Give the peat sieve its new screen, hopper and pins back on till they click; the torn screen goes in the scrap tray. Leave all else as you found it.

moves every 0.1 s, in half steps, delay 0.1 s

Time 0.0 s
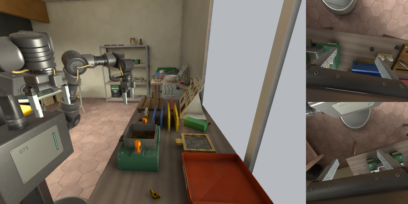C519 R410548363500600500520500598110e371508314 L461572455500600500520500598110e400511430

hold
E497511
E491536
E483569
E476596
E474604
E478589
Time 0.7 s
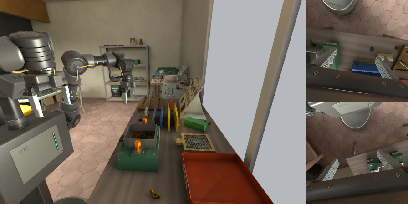C519 R410548363500600500520500598110e371508314 L461572455500600500520500598110e400511430

E486558
hold
hold
hold
hold
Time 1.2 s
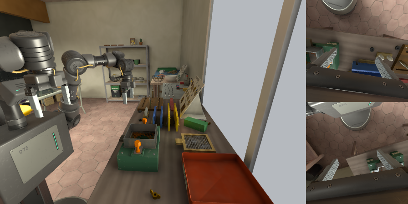C519 R410548363500600500520500598110e371508314 L461572455500600500520500598110e400511430

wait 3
R500494500 L500494500
R500484500e500486500 L500484500e500486500
R500474500e500472502 L500472500e500472498
R500462500e499458504 L500462500e501460496
R498454500e500456500 L500454500e500454500
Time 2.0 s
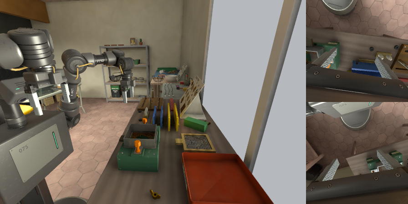C519 R410545363500600500520500598110e371506313 L461569455500600500520500598110e400509431

R500444500e501454494 L500446500e497450507
R500442500e503454493 L500442500e496448509
R500444500e501452496 L500444500e497450507
R498452500e500452500 L500450500e500452502
R500452500e498452500 L500454500e500452500
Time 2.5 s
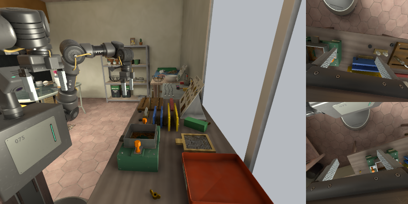C519 R410532363500600500520500598110e372495312 L461557455500600500520500598110e400497432

R500452500e500452500 L500454500e500452500
R500452500e500454500 L498452500e500452500
R500454500e500454500 L498452500e500454498
R500452500e500454500 L500452500e500454500
R500454500e500454500 L500456498e500454498
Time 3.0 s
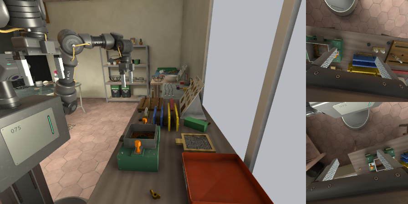C519 R410522363500600500520500598110e372483312 L461546455500600500520500598110e400485432

R500452500e500454500 L500452500e500454500
R500456498e500454500 L500454500e500454498
R500456498e500454500 L500454500e500454500
R500454500e500454500 L500454500e500454500
R500456500e500454502 L500456500e502456498
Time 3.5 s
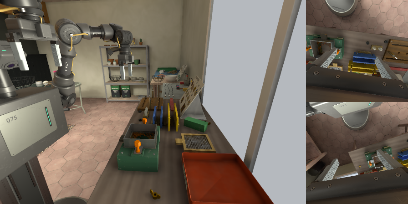C519 R410510363500600500520500598110e372472312 L461534455500600500520500598110e400474432

R500454500e500454500 L500454500e500454500
R500456500e500454502 L500456500e500454498
R500454500e500454500 L500454500e500454498
R498454500e500454500 L500454500e500454498
R500452500e500454500 L500452500e500454500
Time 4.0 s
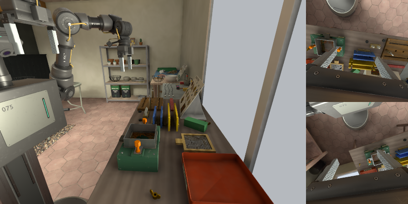C519 R410499363500600500520500598110e372461312 L461523455500600500520500598110e400463432

R500454500e498454500 L500454500e500454498
R500460500e499452504 L498460500e503456493
R498470500e498454509 L500470500e505462485
R500480500e499470506 L500480498e504474489
hold
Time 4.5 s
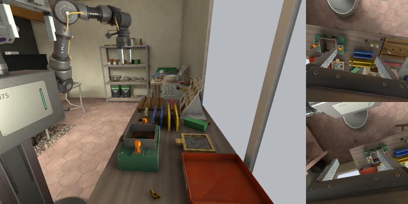C519 R410489363500600500520500598110e372450313 L461513455500600500520500598110e400452431

hold
hold
hold
hold
B502500505
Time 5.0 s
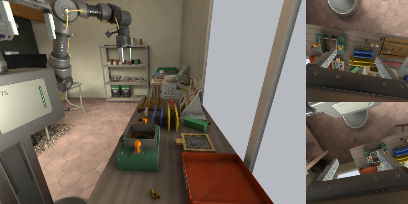C519 R410488363500600500520500598110e372448314 L461512455500600500520500598110e401451430

B508500518
L500500502 B516501536
L505502505 B524501553
R509502507 L507504507 B530502564
B532502569
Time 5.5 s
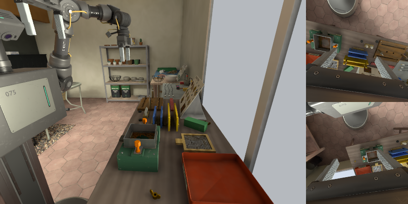C519 R419487370500600500509500600110e383448316 L460512467500600500509500600110e402451435

B531502568
L494498500 B529502562
B524501551
B516501536
R496498496 L500498496 B508500518
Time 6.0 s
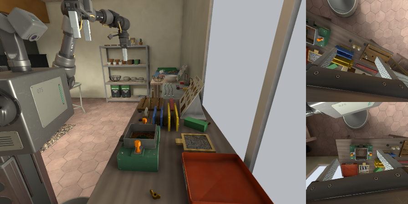C519 R436488387500600500489500599110e414448328 L455512490500600500489500599110e405451448

hold
L497496493
hold
R500500498
hold
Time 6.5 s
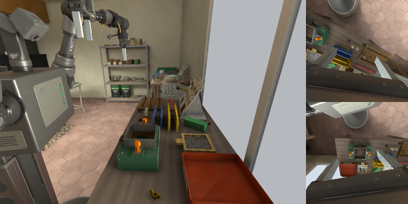C519 R437487389500600500485500599110e417448330 L454512493500600500486500599110e405451449

hold
hold
hold
hold
hold
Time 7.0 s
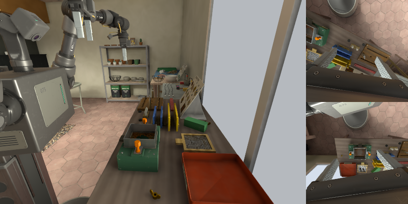C519 R437488389500600500485500599110e417448329 L454512493500600500485500599110e405451449

R502500500502500502460 L517502511501502496460
R502502500501502504460 L539502524503504490460
R502504500505504507460 L574506545507506481460
R502506500506504511500 L606508562512508473500
R504508501510506516460 L630510576517514470460
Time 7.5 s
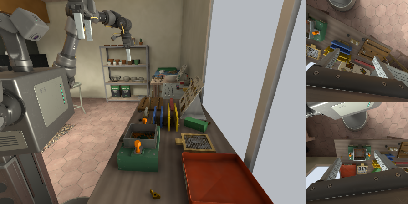C519 R437488389497600502487497599087e419449329 L463512499508600503488498599089e408453452

R506510503511508520468 L642510582523518469466
R508514501515510524500 L646510582529522470500
R508516501516512527500e521510483 L646510580535524471500
R510518499518514529500e509504483 L644510578542530474500e588576517
R512518500518516529500e500500486 L639510571548532479500e592588508
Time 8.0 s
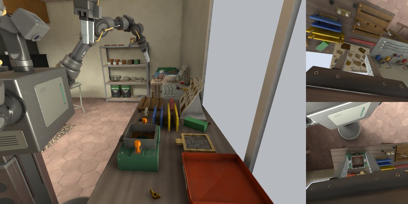C519 R439491390479597514496485599048e424451325 L497515518533592520502478598048e425463462

R514520500518518529500e502500484 L623510559551534483500e590594495
R516522500516520531500e505502477 L608510546552536488500e583600488
R518524501516520529500e508506457 L588508533552534492500e578602481
R522528499516520529500e514510447 L571506523549532495500e568604480
R523528497515520524500e516514450 L560506515549530499500e562610479
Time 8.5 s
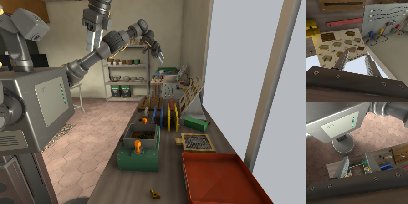C519 R443496390460586532517473595048e425452320 L523518531550575543523441577048e445486463

R521528497511520522500e521516457 L557506512552532502500e557620482
R518524499509518520500e518516462 L553510508554532504500e550632487
R516524500508516517500e519516466 L546510505556532506500e543640494
R514522500508514515500e519516470 L541508498557532510500e534642505
R514522498508514515500e519516470 L533508493563532513500e521650519
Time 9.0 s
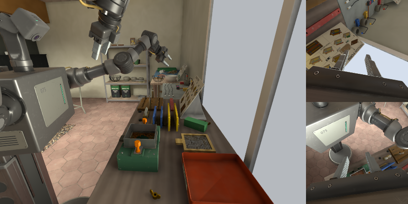C519 R448503390451575545536470588048e430456309 L535520533561556556541417537048e458514459

R515522496508514515500e519518470 L528510486568534516500e509656534
R517524496506514515500e519518470 L525512479574536521500e495658546
R519528497506516515500e519522468 L521514471581538526500e478658567
R521532495508518517500e520526462 L514516462588538531500e460652589
R524540491509522520500e523532457 L502522448596538534500e444642607
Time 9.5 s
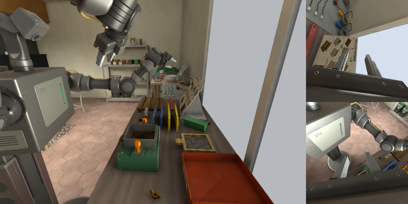C519 R452509389448565556550470581048e435460302 L542524527571532563559424473048e459550468

R526544490511524520500e525538451 L493522438598538535500e430616615
R528550486511524520500e526544447 L486522433590536532500e426586614
R529554484511526520500e527550443 L481520435583532528500e426550616
R531558482511528520500e525554443 L475518434575528523500e428522615
R529560480511528520500e523560439 L471518433572528521500e429498613
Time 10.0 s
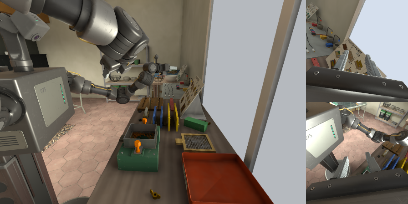C519 R458521386451550571570474567048e441470290 L540530512582509556557483419048e444574494

R530560478510526518500e522566434 L466520428568528518500e432480607
R528560476510526518500e520574432 L463520424568530516500e434462601
R528558476510526516500e514578431 L458522415567534512500e438450592
R528560474510526514500e510584433 L451526406565538510500e441440584
R526558474510526512500e506588434 L439534392562548505500e440442576
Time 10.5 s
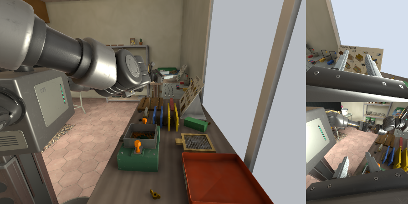C519 R465534381461538584585480549048e447487275 L532537496592496539538534414048e429569519

R524560471510526514500e499590437 L430542383558556503500e438462562
R524560471510526514500e495594439 L427546380546562501500e436478553
R524560471510526512500e490594444 L430542386532562501500e443486542
R525560469510526512500e486594447 L435538395518562501500e448482537
R523558469512526512500e481592451 L436538400505562505500e457478532
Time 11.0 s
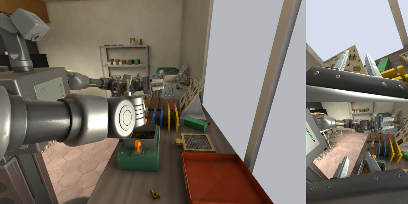C519 R472550374478526594596487526048e447509260 L516550468599492490499570429048e415561532

R523560467512526512500e476592456 L432540401494566511500e462478527
R523560467513524510500e471588461 L428542400485568520500e468482522
R521558467513524510500e469576465 L429542407479566529500
R519556466513524510500 L430542411474564539500
R519552470513522508500 L431538417471560548500
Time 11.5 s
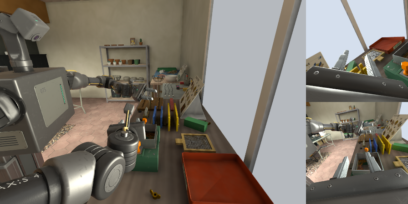C519 R477564366496514599600494504048e441530250 L500562446582502443453560435048e407558538

R516544474511516506500 L434540426471554556500
R513536478509514505500 L437538432472548565500
R509528483507510505500 L444534441476540567500
R506520489506508503500 L456524455484530556500
R505510493 L472514472490520537500
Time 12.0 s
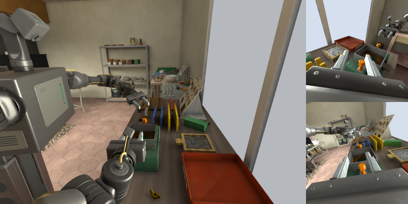C519 R480573361508506599600500492048e437539247 L486572429548518414412512453048e410555537

R503504496502502500500 L486506486495510518500
hold
hold
hold
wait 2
L500498500
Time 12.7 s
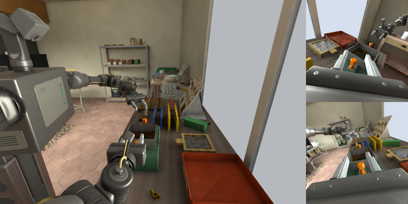C519 R481574360509505599600500490048e437540246 L483573427541521411409500458048e412554536

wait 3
R501510506 L503510494
R502520512 L508522487
R507538523 L514542476
R508548529 L517554470
R507550531 L517558468
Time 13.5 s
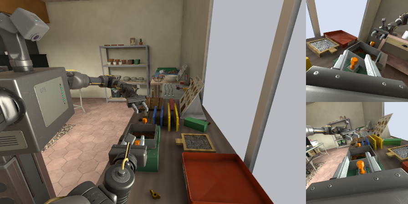C519 R481579363509505599600500491048e439542248 L485578423541521411409500459048e415556534

R504544529 L514552472
R502536525 L509542477e519520481
R501528518 L505532482
R501516510 L503516490
hold
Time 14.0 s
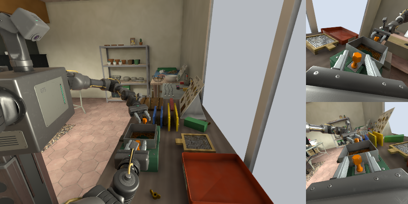C519 R482588369509505599600500491048e446548254 L488589418541521411409500459048e420563528

hold
hold
hold
R500500502500500500461 L502500502500500500462
R499502504
L500498502
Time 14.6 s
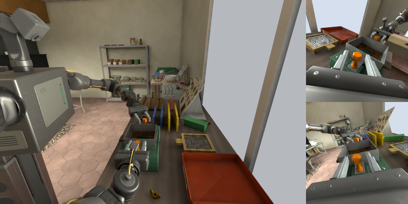C519 R482589369510505599600500490048e447548255 L488589418541521411409500458048e420564528

hold
hold
hold
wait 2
R500488500 L500488502
R498478500 L500478502
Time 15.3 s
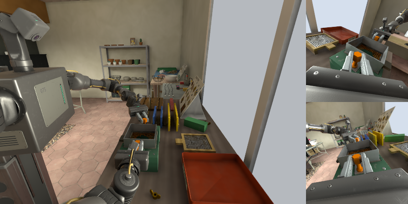C519 R482589370509505599600500491024e447548255 L488589418541521411409500458021e420564528

R498464500 L500464502
R498452498 L498452502
R498444498 L498440502
R496446497 L497436504
R498468500 L498468502
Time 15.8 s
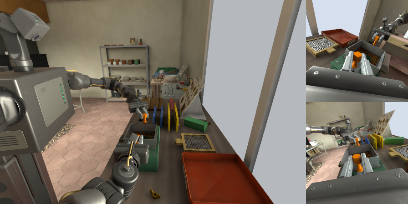C519 R482581369510505599600500490024e446545253 L488581418541521411409500458021e420560529

R502492500 L502494500
L502506498
hold
hold
hold
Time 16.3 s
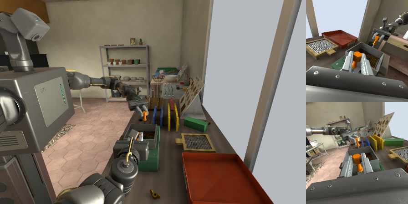C519 R482579369509505599600500490024e445544253 L488579418541521411409500458021e420559529

R497502495494500501500 L495502505506500503500
R496506487486500502500 L492504515513500506500
R490510474471500504500 L482508528527500512500
R483514465459500504500 L472514536538502518500
R482520459449500505500 L469520544547502521500
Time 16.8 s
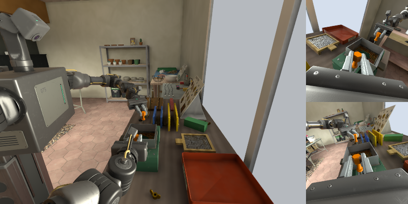C519 R481580366509517598600500490024e443540251 L486580421539532414409500458021e420554531

R482526457445500504500 L469526546551500524500
R486532459443500506500 L471530544551500524500
R487536464443500506500 L473534543551500524500
R489540468443500506500 L476538541553500524500e544424464
R491542468443500506500 L476540537553500524500e552426451
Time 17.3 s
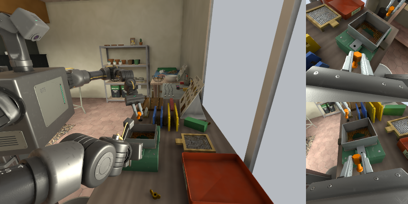C519 R477587357508559580599500490024e439528249 L479587432529570435409500459021e424537530

R490546470443500506500 L479542533553500524500
R494548473443500506500 L481546532553500524500
R495552479445498506500 L484550528551500524500
R496556483445500506500 L484554524551502524500
R498556484443500506500 L487556520551502524500e569454391
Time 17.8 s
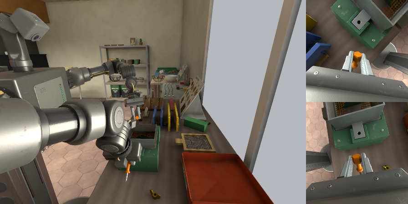C519 R475599350504589545600500491024e451514262 L474598440513595471409500458021e437523516

R498556486445500506500e577482621 L489556519551500524500e565446376
R498552488449500505500e569496621 L494552515549500521500e558454371
R496550489453500503500e558506614 L494550511544500519500e551476376
R499540492467500503500e539504589 L497544506530500513500e534490404
R499536496480500501500 L497540506517500507500e521502440
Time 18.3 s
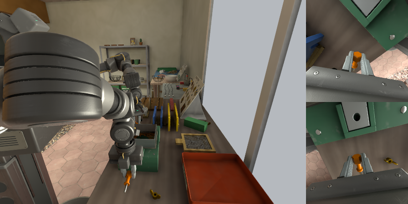C519 R475612347501600504600500490024e468510290 L472611444495599510409500459021e451514488

R498532498 L497534504
R498528500498500500500 L498528500502500500500
R500518500 L498518500
hold
hold
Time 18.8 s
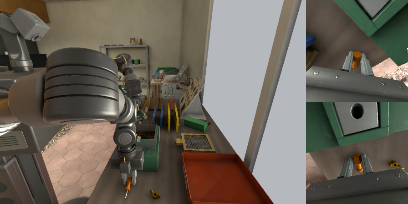C519 R475618347500600499600500490024e472514297 L472618444493599515409500458021e455516480

L498500500
hold
hold
hold
hold
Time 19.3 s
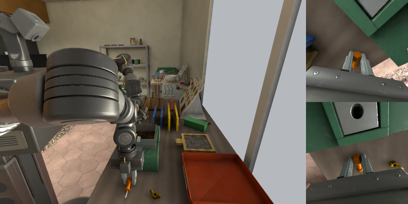C519 R475618347500600499600500490024e472514297 L472618444493599515409500458021e455516480

R498500500 L500500500
hold
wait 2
R500500500500500500533 L500500500500500500521
hold
hold
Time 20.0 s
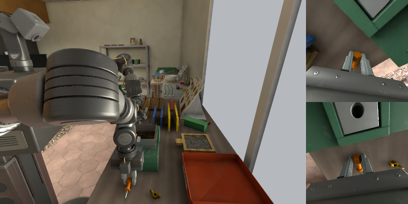C519 R475618347500600499600500490030e472514297 L472618444493599515409500458021e455517480

hold
hold
hold
R500498500 L500498500
R500488500 L500486500
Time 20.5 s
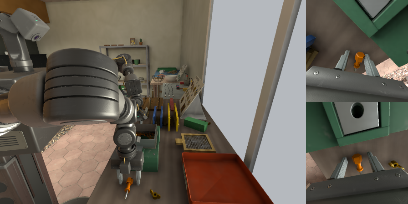C519 R475618347500600499600500490057e472514297 L472618444493599515409500458042e455517480

R500472500500502500500 L500466500
R500444500500508498500 L500434500496504499500
R498420502500520498500 L498408498494508501500
R499400506501536494500 L501390492490514501500
R496394514501552492500e467422501 L506384485486518500500
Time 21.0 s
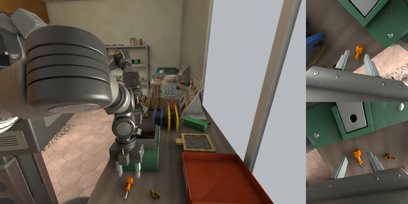C519 R475607347501600499598499482057e469507295 L472605444493599512408499462042e452509483

R491400531501564490500e471420520 L517390466482522499500
R486410551501570490500 L528402448482524499500
R479432572503572492500 L544428424482524499500
R475452587505570491500 L554450407482524499500
R469476599505564491500 L560476396482522499500
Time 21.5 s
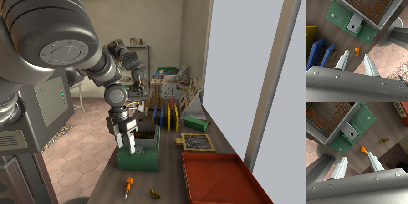C519 R472585358508600499574493434057e463490301 L478581432495600499402495480042e446495482

R467488602505560491500e501474613 L560492394484520498500
R466496606507558493500e499482617 L563500392484518496500
R466500606507556493500e495488617 L563500392485518494500
R467510602509558491500e495500617 L561502392485518494500
R468524594509560491500 L558510395487518494500
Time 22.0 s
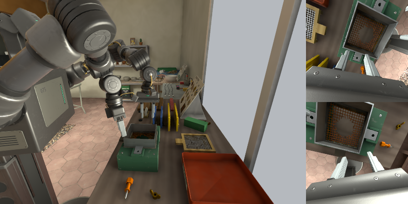C519 R464583382515599498534493406057e463484328 L493579406496599487400496497042e452497462

R477548573512562490500 L549534416487518494500
R487568549511558492500 L535558442487516494500
R495574523509540493500 L518570472490510497500
R499564510505520497500 L507566491
R498548500 L502556500
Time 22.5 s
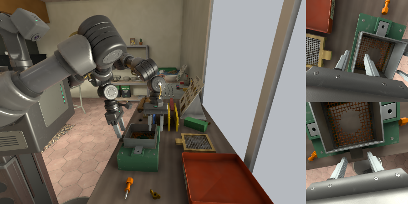C519 R460596396520598498491499400057e465493350 L502590391497598478400499510042e455507447

R498534498 L498542500
R498520498 L498524500
R500508500
hold
hold
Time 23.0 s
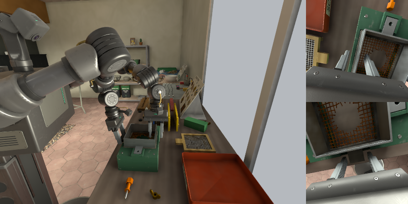C519 R460603396521598498490500400057e467499353 L502597391497597478400500509042e457513448

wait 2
R500502500500500500468 L500498500500500500460
L498496500500500500460
R500502500 L498496498500500500460
L498498498500500500473
hold
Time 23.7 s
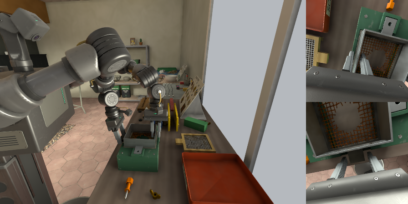C519 R460603396521598498490500400057e467499353 L501596391498597478400500509012e457512448

hold
hold
hold
hold
L500490500
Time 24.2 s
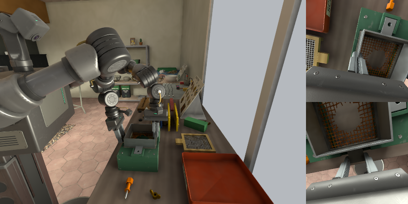C519 R460603396521598498490500400039e467499353 L501596391498597478400500509003e457512448

L499480504
L502466516
L503464537
L506466566
L507474590
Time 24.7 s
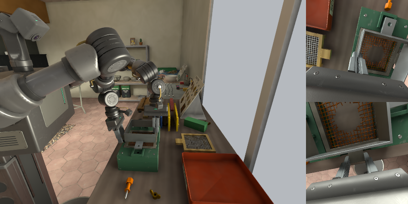C519 R460603396521598498490500400039e467499353 L502591395498597478400500510003e456509451

L508482606
L508484608
L508484606
L505484606
L494486606
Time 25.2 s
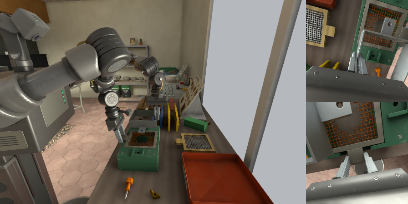C519 R460603396521598498490500400039e467499353 L504587420498597478400500510003e454504468

R500498500 L484490605
R500486500 L473494603
R500470500 L463494598
R503452496500502500500e485458482 L458496595
R511442492500504500500e484452473 L457496587
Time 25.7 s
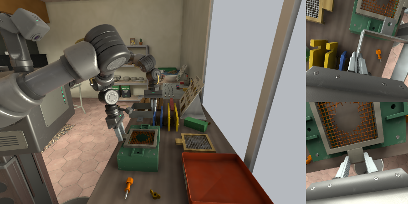C519 R460599396520598498490500400039e467498352 L499585444498597478400500510003e447501488

R539456480500504500500 L466498568
R570478464500506500500 L477498545
R595498447500508500500 L489500521
R604502443500508498500
R606502441500508498500 L500498498
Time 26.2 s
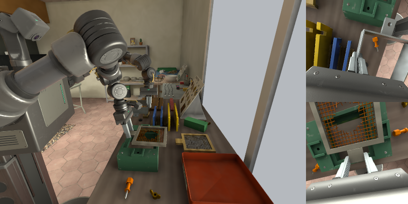C519 R474593389520598497485500401039e467493341 L493585457498597478400500510003e440500501

R608502443500508498500e513516439
R605502445500508498500e508510449
R607502443500508498500
R607500443500508498500
R608500443500508498500
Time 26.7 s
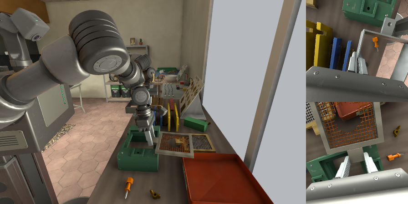C519 R497593376520598496480500402039e470496327 L493585457498597478400500509003e440500501

R608500443500508498500
R608502443498508498500
R605510445498508498500e517542496
R603520447500508498500e520552503
R592540451500508498500e523568505
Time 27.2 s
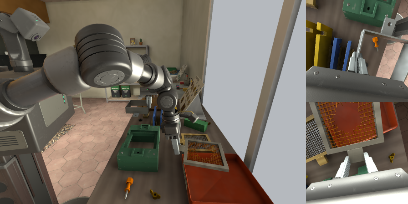C519 R525595361519598494473500404039e473503322 L493585457498597478400500509003e440500501

R581552457500508498500e524574518
R555550472
R535536483498504498500
R515518494
hold
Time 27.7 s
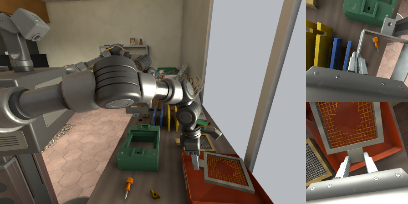C519 R540604353519598494468500405039e477517325 L493585457498597478400500509003e440500501

hold
hold
hold
R500512500
R500528500
R498548500
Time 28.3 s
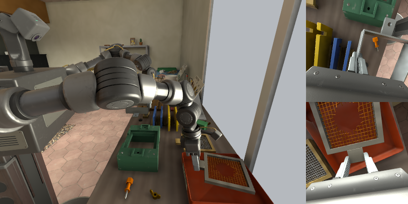C519 R541605353520598493468500405039e478518326 L493585457498597478400500509003e440500501

R500554500
R500552500
R500540500
R500524500
hold
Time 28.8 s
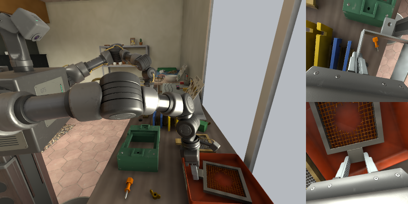C519 R541616353519598493468499405039e479526326 L493585457498597478400500509003e440500501

hold
R498502500500500500500
hold
hold
hold
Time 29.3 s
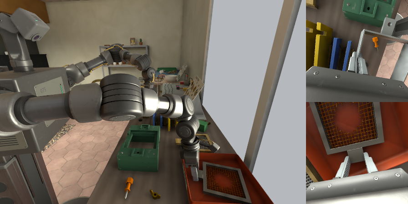C519 R541618353520598493468500405039e479527326 L493585457498597478400500509003e440500501

R500498500
hold
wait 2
R498500500500500500521
hold
hold
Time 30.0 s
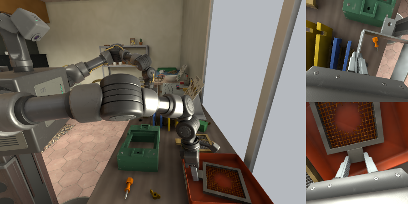C519 R541618353520598493468500405045e479527326 L493585457498597478400500509003e440500501

hold
hold
R500492500
R500480498e499496492
R500454498500498500500e498482490
R500428500500496500500
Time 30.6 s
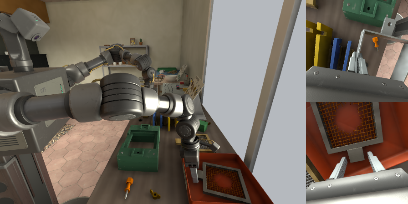C519 R541617353520598493468500405060e479526326 L493585457498597478400500509003e440500501

R495416518500492500500
R490422541500490500500
R484450570500488500500
R482478594500488500500
R478500606500488502500
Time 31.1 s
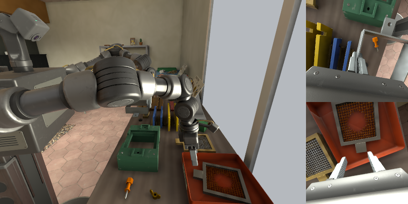C519 R539600360520598495474500403060e477517328 L493585457498597478400500509003e440500501

R477504612500490500500
R478502610500490500500
R476502610500490500500
R476504606500488500500
R479508600500488500500
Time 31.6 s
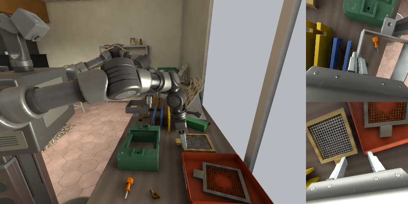C519 R534600386520598496483500401060e475519349 L493585457498597478400500509003e440500501

R485516573500490500500
R492524539
R498520512
R500510500
hold
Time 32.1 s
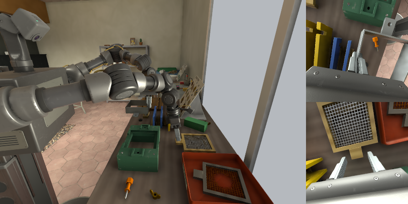C519 R531604401520598497489499401060e471524363 L493585457498597478400500509003e440500501

hold
hold
R500508502500498500500
R500518502
R498530502
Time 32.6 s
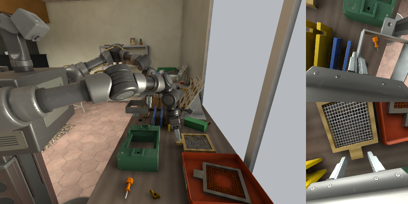C519 R531605401520598498490500401060e471524363 L493585457498597478400500509003e440500501

R498536502
R497534504500498498500
R498528502
hold
R498504500
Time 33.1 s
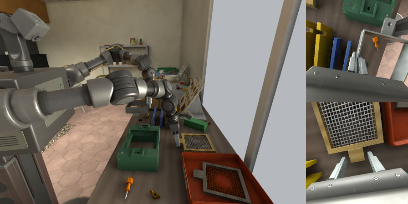C519 R531612402521598498491500400060e472529363 L493585457498597478400500509003e440500501

hold
hold
R500500500500502500466
hold
hold
R498500498
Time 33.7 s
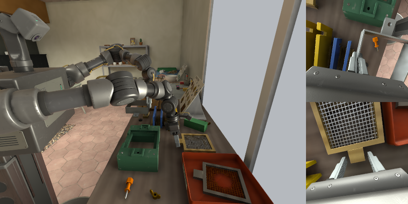C519 R531613402521598498490500400053e472530363 L493585457498597478400500509003e440500501

hold
hold
hold
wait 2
R500486500
R500470500
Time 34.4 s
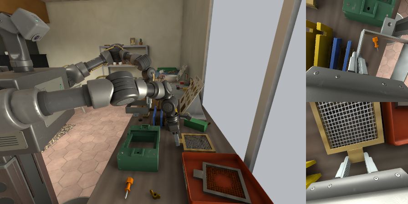C519 R531613402521598498490500400039e472529363 L493585457498597478400500509003e440500501

R500446500
R496430499
R480416497
R458416496e499422464
R426438493e503422440
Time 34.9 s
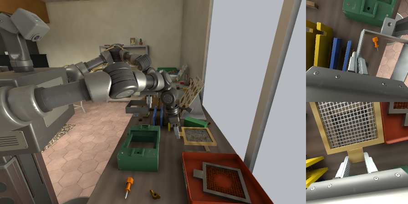C519 R529601402521598498490500400039e471521361 L493585457498597478400500509003e440500501

R400468491e503434436
R386492489e503452438
R382500489e501464452
R382504491e495464467
R384504491e491466480
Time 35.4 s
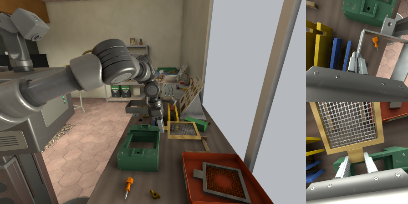C519 R507593400522598498490500400039e472506347 L493585457498597478400500509003e440500501

R382506491e492472489
R382504491e493480495
R382504491500500502500e485468508
R384504491e479466519
R390506490e480472525
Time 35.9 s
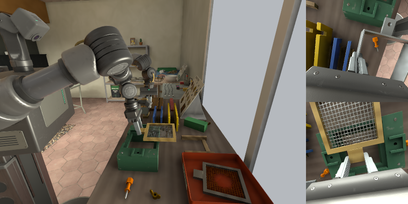C519 R480594398521598498490500400039e469499344 L493585457498597478400500509003e440500501

R400506491
R432514494
R462522498
R486520500
hold
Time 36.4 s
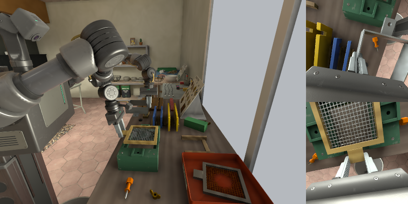C519 R460596396521598498490500400039e467496350 L493585457498597478400500509003e440500501

hold
hold
R500506500
R500512500
R500520500
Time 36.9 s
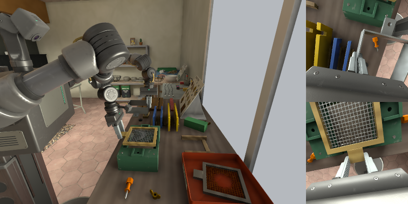C519 R460597396521598498490500400039e467497351 L493585457498597478400500509003e440500501

R500520500
R498520500
R498516500
hold
R500502498
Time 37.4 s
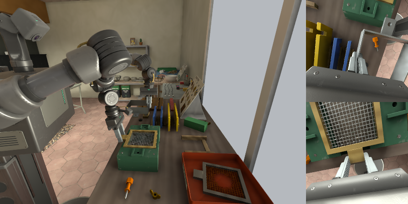C519 R460602396520598498490500400039e468501352 L493585457498597478400500509003e440500501

R500500498
hold
hold
R500500500500500500516
hold
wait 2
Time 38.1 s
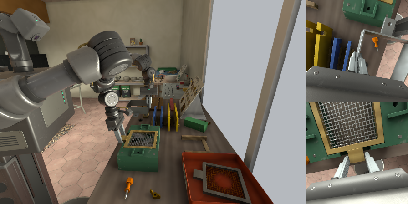C519 R460603396521598498490500400051e468501352 L493585457498597478400500509003e440500501

hold
hold
R498492500
R498478500
R500452498500494502500 L499498492
R501422494495482503500 L501498478
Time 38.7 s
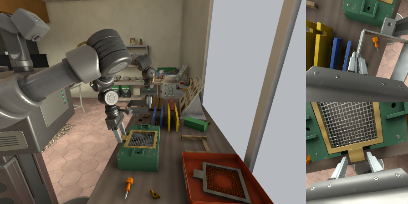C519 R460600396521598498490500400055e468500352 L493585457498597478400500509003e440500501

R506412475493462505500e478430442 L505498452
R516420444491442509500 L509498423
R525446413488432510500 L511498399
R534474392490434511500 L515498387
R537494384490436511500 L515496385
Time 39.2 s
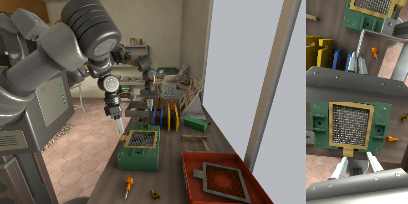C519 R463583385516599498530494405055e465487335 L495585441498597478400500509003e444501493

R537502384492438511500e499512370 L514498389
R533510388493436509500e492516377 L512498391
R532520392493432509500 L512500393
R529544401493424509500 L512502393
R527570415494418511500 L513510397
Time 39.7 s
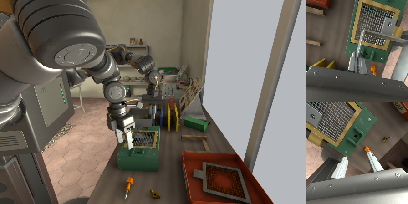C519 R472586357508600499575493434055e464491305 L498585415498597478400500509003e452502473

R519592440496422512500 L512520407
R509602465497428510500e525574479 L511526415
R502592486499442508500e524562500 L509528428
R499566496499462504500 L506522448
R498538500500478502500 L502514470
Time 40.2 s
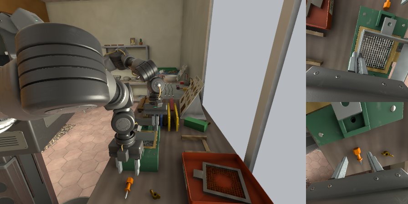C519 R475607346500600499599500486055e469507294 L501591394498598478400500509003e456508452

L500506488
L498500498
R500498502
hold
hold
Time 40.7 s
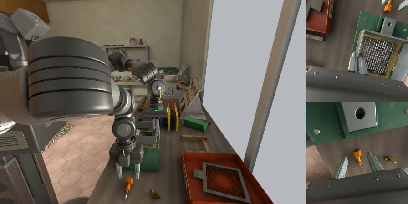C519 R475610346500600499600500492055e470510295 L502592391498597478400500509003e456510448

hold
hold
L498498502
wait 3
L498506500
L498514500
L496522499
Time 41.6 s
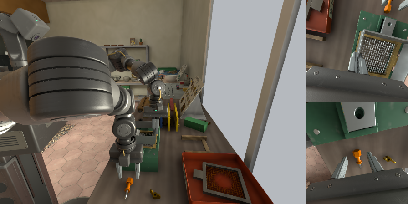C519 R475610346500600499600500492055e470510295 L501592391498597478400500509003e456510448

R500500500 L498520500
L498514502
hold
hold
hold
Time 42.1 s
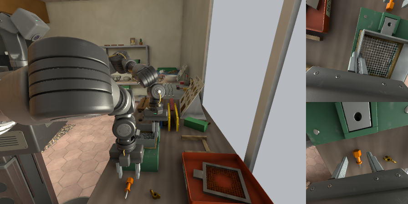C519 R475610346500600499600500492055e470510295 L501596391498597478400500509003e457512449

L500500500
L500498500
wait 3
L498500500500500500540
L498500500500500500540
L500500500500500500540
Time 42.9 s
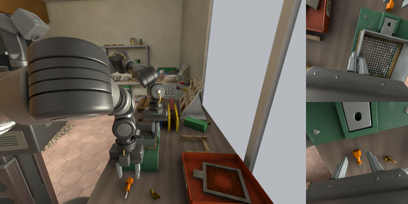C519 R475610346500600499600500492055e470510295 L501596391498597478400500509013e457512449

L500500502500500500528
hold
hold
L500494500
L500482498
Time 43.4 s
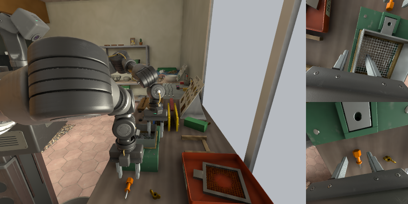C519 R475610346500600499600500492055e470510295 L501596391498597478400500509048e457512449

L500462500
L497432504502496502500
L489418519506492503500
L471428548512488504500
L452454576516484504500
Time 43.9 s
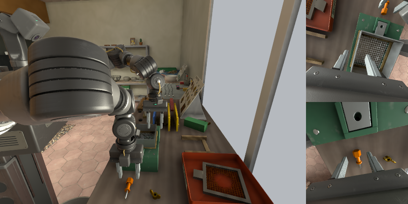C519 R475610346500600499600500492055e470510295 L500584393498598480400499506048e455505448

L443478597516482504500
L440494602514484504500
L438500604514484504500
L436502604516484504500
L436506602516484504500
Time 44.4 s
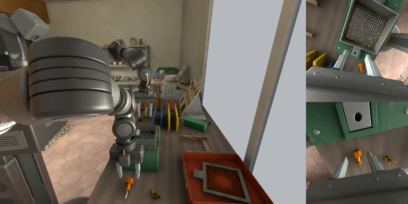C519 R475610346500600499600500492055e470510294 L486579416497600491400496492048e450496467

L439516600516482504500
L441534598518480503500e478496564
L449556585518480503500e486498538
L460580567518480503500e504518517
L473594545518480503500
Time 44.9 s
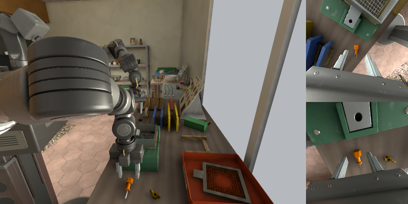C519 R475610347500600499600500492055e470510294 L473587439495600504403497476048e445494484

L484604524516482500500
L494594511514486500500
L497570504510490499500
L500542502
L498518500
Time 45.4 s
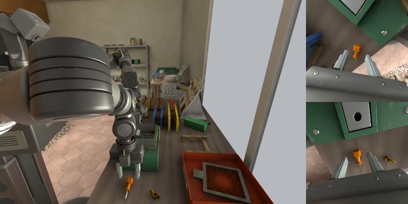C519 R475610346500600499600500492055e470510295 L470608443493599515407499464048e452507481

hold
L500500500
hold
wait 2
R500508500500502500493 L500508500500494500500
R500518502 L500516498500490500500
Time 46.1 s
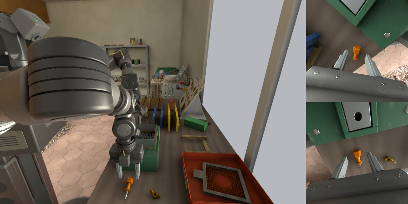C519 R475610346500600499600500492055e470510295 L470609443494599515407500464048e453509480

R500530502 L500530498500490500500
R500536500500502500500 L502538498
R500536500 L500536500
R500526500 L500526500
R498514500 L500514500
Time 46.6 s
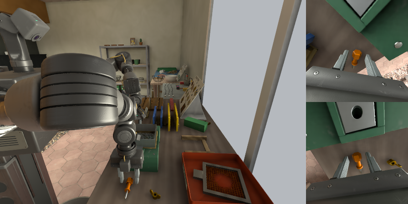C519 R475617346500600499600500490048e472516295 L470616443493599515409499459048e454514480

hold
hold
hold
R500500502500498500461 L500498500500498500461
hold
hold
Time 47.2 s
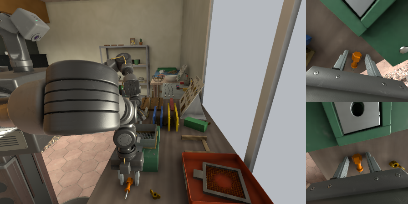C519 R475619346500600499600500491048e472517296 L470618443493599515409500459048e455516479

hold
hold
hold
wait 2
R500486500 L500484500
R500470500502500500500 L500470500
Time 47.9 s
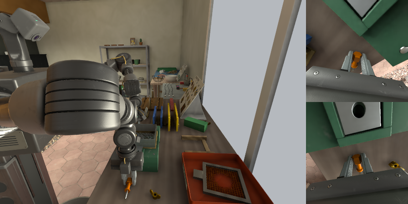C519 R475619347500600499600500491024e472517296 L470618443493599515409500458024e455516479

R501460504510500499500 L500460498491500495500
R499458506523500497500 L501458494479500491500
R501452510539502496500 L503448490464500485500e456472593
R500442512549502495500 L506438487455500479500
R502436514557500496500 L506432485447500476500
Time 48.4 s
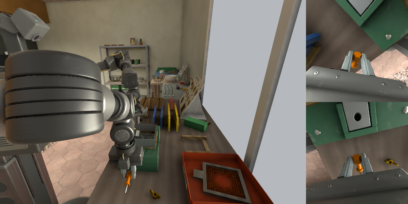C519 R475610348501599512600500491024e467514285 L471609442498600503409500458024e450510489

R500432514559500495500e414530374 L509434481445500476500
R502434516559500495500 L513438478445500476500
R505436521559500495500 L516442474445500476500
R506442525559500495500 L521448471445500476500
R508446527561500495500 L523452467445500476500
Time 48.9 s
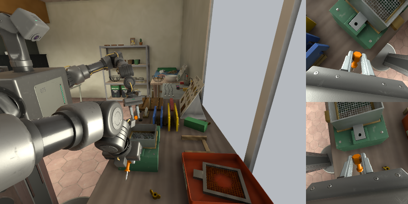C519 R475595352505583556600500491024e448522257 L473594437518590460409500458024e433513517

R509454532559500495500 L528458464447500476500
R513458534561500495500 L528462460445500476500e461572545
R516464541559500495500 L533468456445500476500
R518470543559502495500 L535472455445500474500
R519476547559502495500e516554513 L537478453445500474500
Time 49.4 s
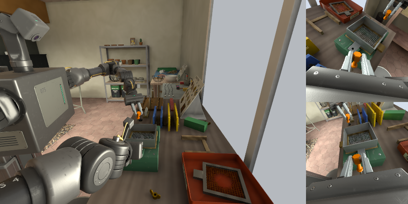C519 R478583359508546589600500491024e437535247 L480583428533559426409499459024e422529530

R518484545555500496500 L537484455449500476500
R515492537543500496500 L530492462460500482500
R510498528531500498500 L520496473473500488500
R506498515 L510498485487500494500
R499498506506500499500
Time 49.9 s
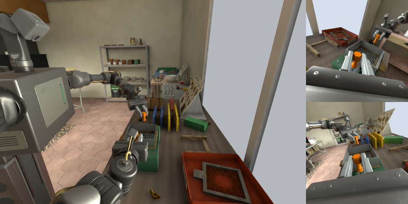C519 R482580368509510599600500490024e442547251 L487580419540525412409500459024e423548530

hold
hold
hold
hold
R500508500 L498508500
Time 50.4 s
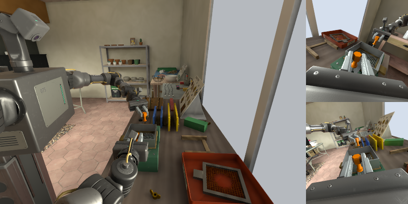C519 R482580369510505599600500490024e443548251 L488580418540521411409500459024e423549530

R500516500 L496516499
R500524500 L496524499
R500528500 L500526500
R500530500 L500530500
R500530500 L500530500
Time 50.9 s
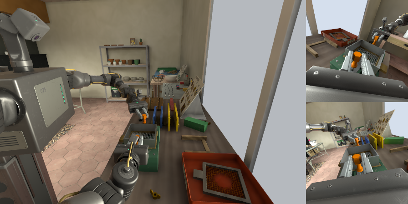C519 R482584369510505599600500490024e443550252 L488583418540521411409500459024e423552529

R500534500 L498536500
R500536500 L500540500
R500538500 L500540500
R502542500 L500546500
L502546498
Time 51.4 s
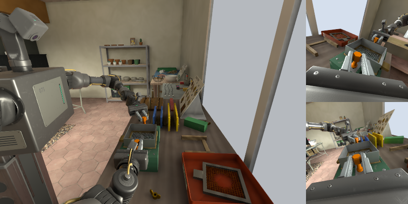C519 R482588369510504599599498490024e444554253 L487587418541518411409502458024e422556529

hold
hold
hold
R500512498 L502514500e504486501
R500500498 L502500500
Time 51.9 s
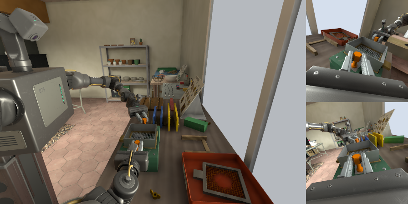C519 R482589370510503599600499490024e444554254 L487589418541518411409502458024e422557528

R500498498 L500498500
hold
hold
R498498500500500500500
hold
hold
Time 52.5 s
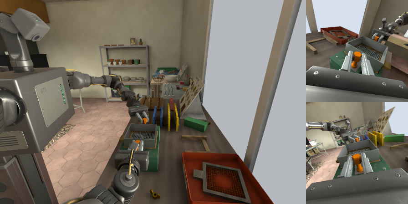C519 R482589370510504599600500490024e444554253 L488589418540520411409500459024e423555528

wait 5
R498498500500500500531 L498496502500500500531
hold
hold
hold
hold
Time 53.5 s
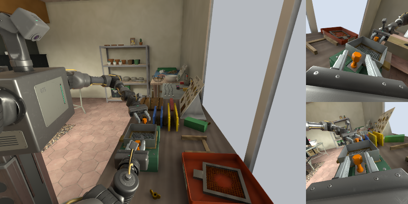C519 R482589370510504599600500490048e444553253 L487588418540520411409500459055e423555529

hold
hold
R499494496 L497494504
R498484486498500500500 L495484509
R498466471 L489464523
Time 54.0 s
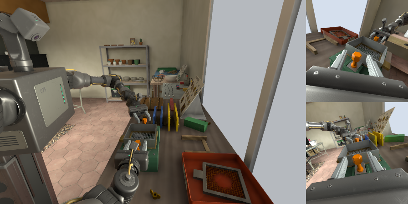C519 R482589370510504599600500490055e444553253 L487588418540520411409500459055e423554529

R496448457 L482440538
R494434447 L477424549
R492428442 L476418553
R493438450 L479432543
R497458465 L485452530
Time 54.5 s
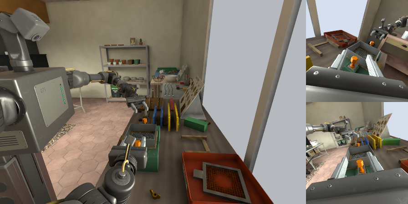C519 R481576359510505599600500490055e434546245 L483575427541521411409500458055e414546536

R499478482 L493476517
hold
hold
R500500500
hold
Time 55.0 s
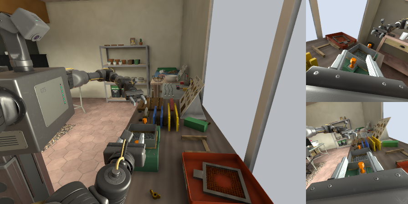C519 R480570355510505599600500490055e429543242 L481568432540520411409500459055e409542539

hold
hold
hold
L500498500
hold
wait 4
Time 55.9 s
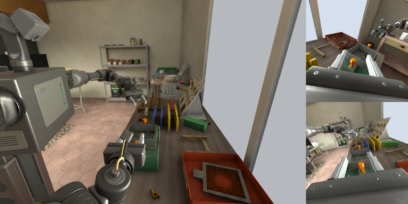C519 R480570354510505599600500490055e429543242 L481568432540520411409500459055e409542539

hold
hold
hold
hold
hold
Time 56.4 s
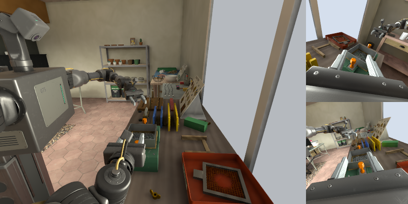C519 R480570355510505599600500490055e429543242 L481568432540520411409500459055e409542539

done
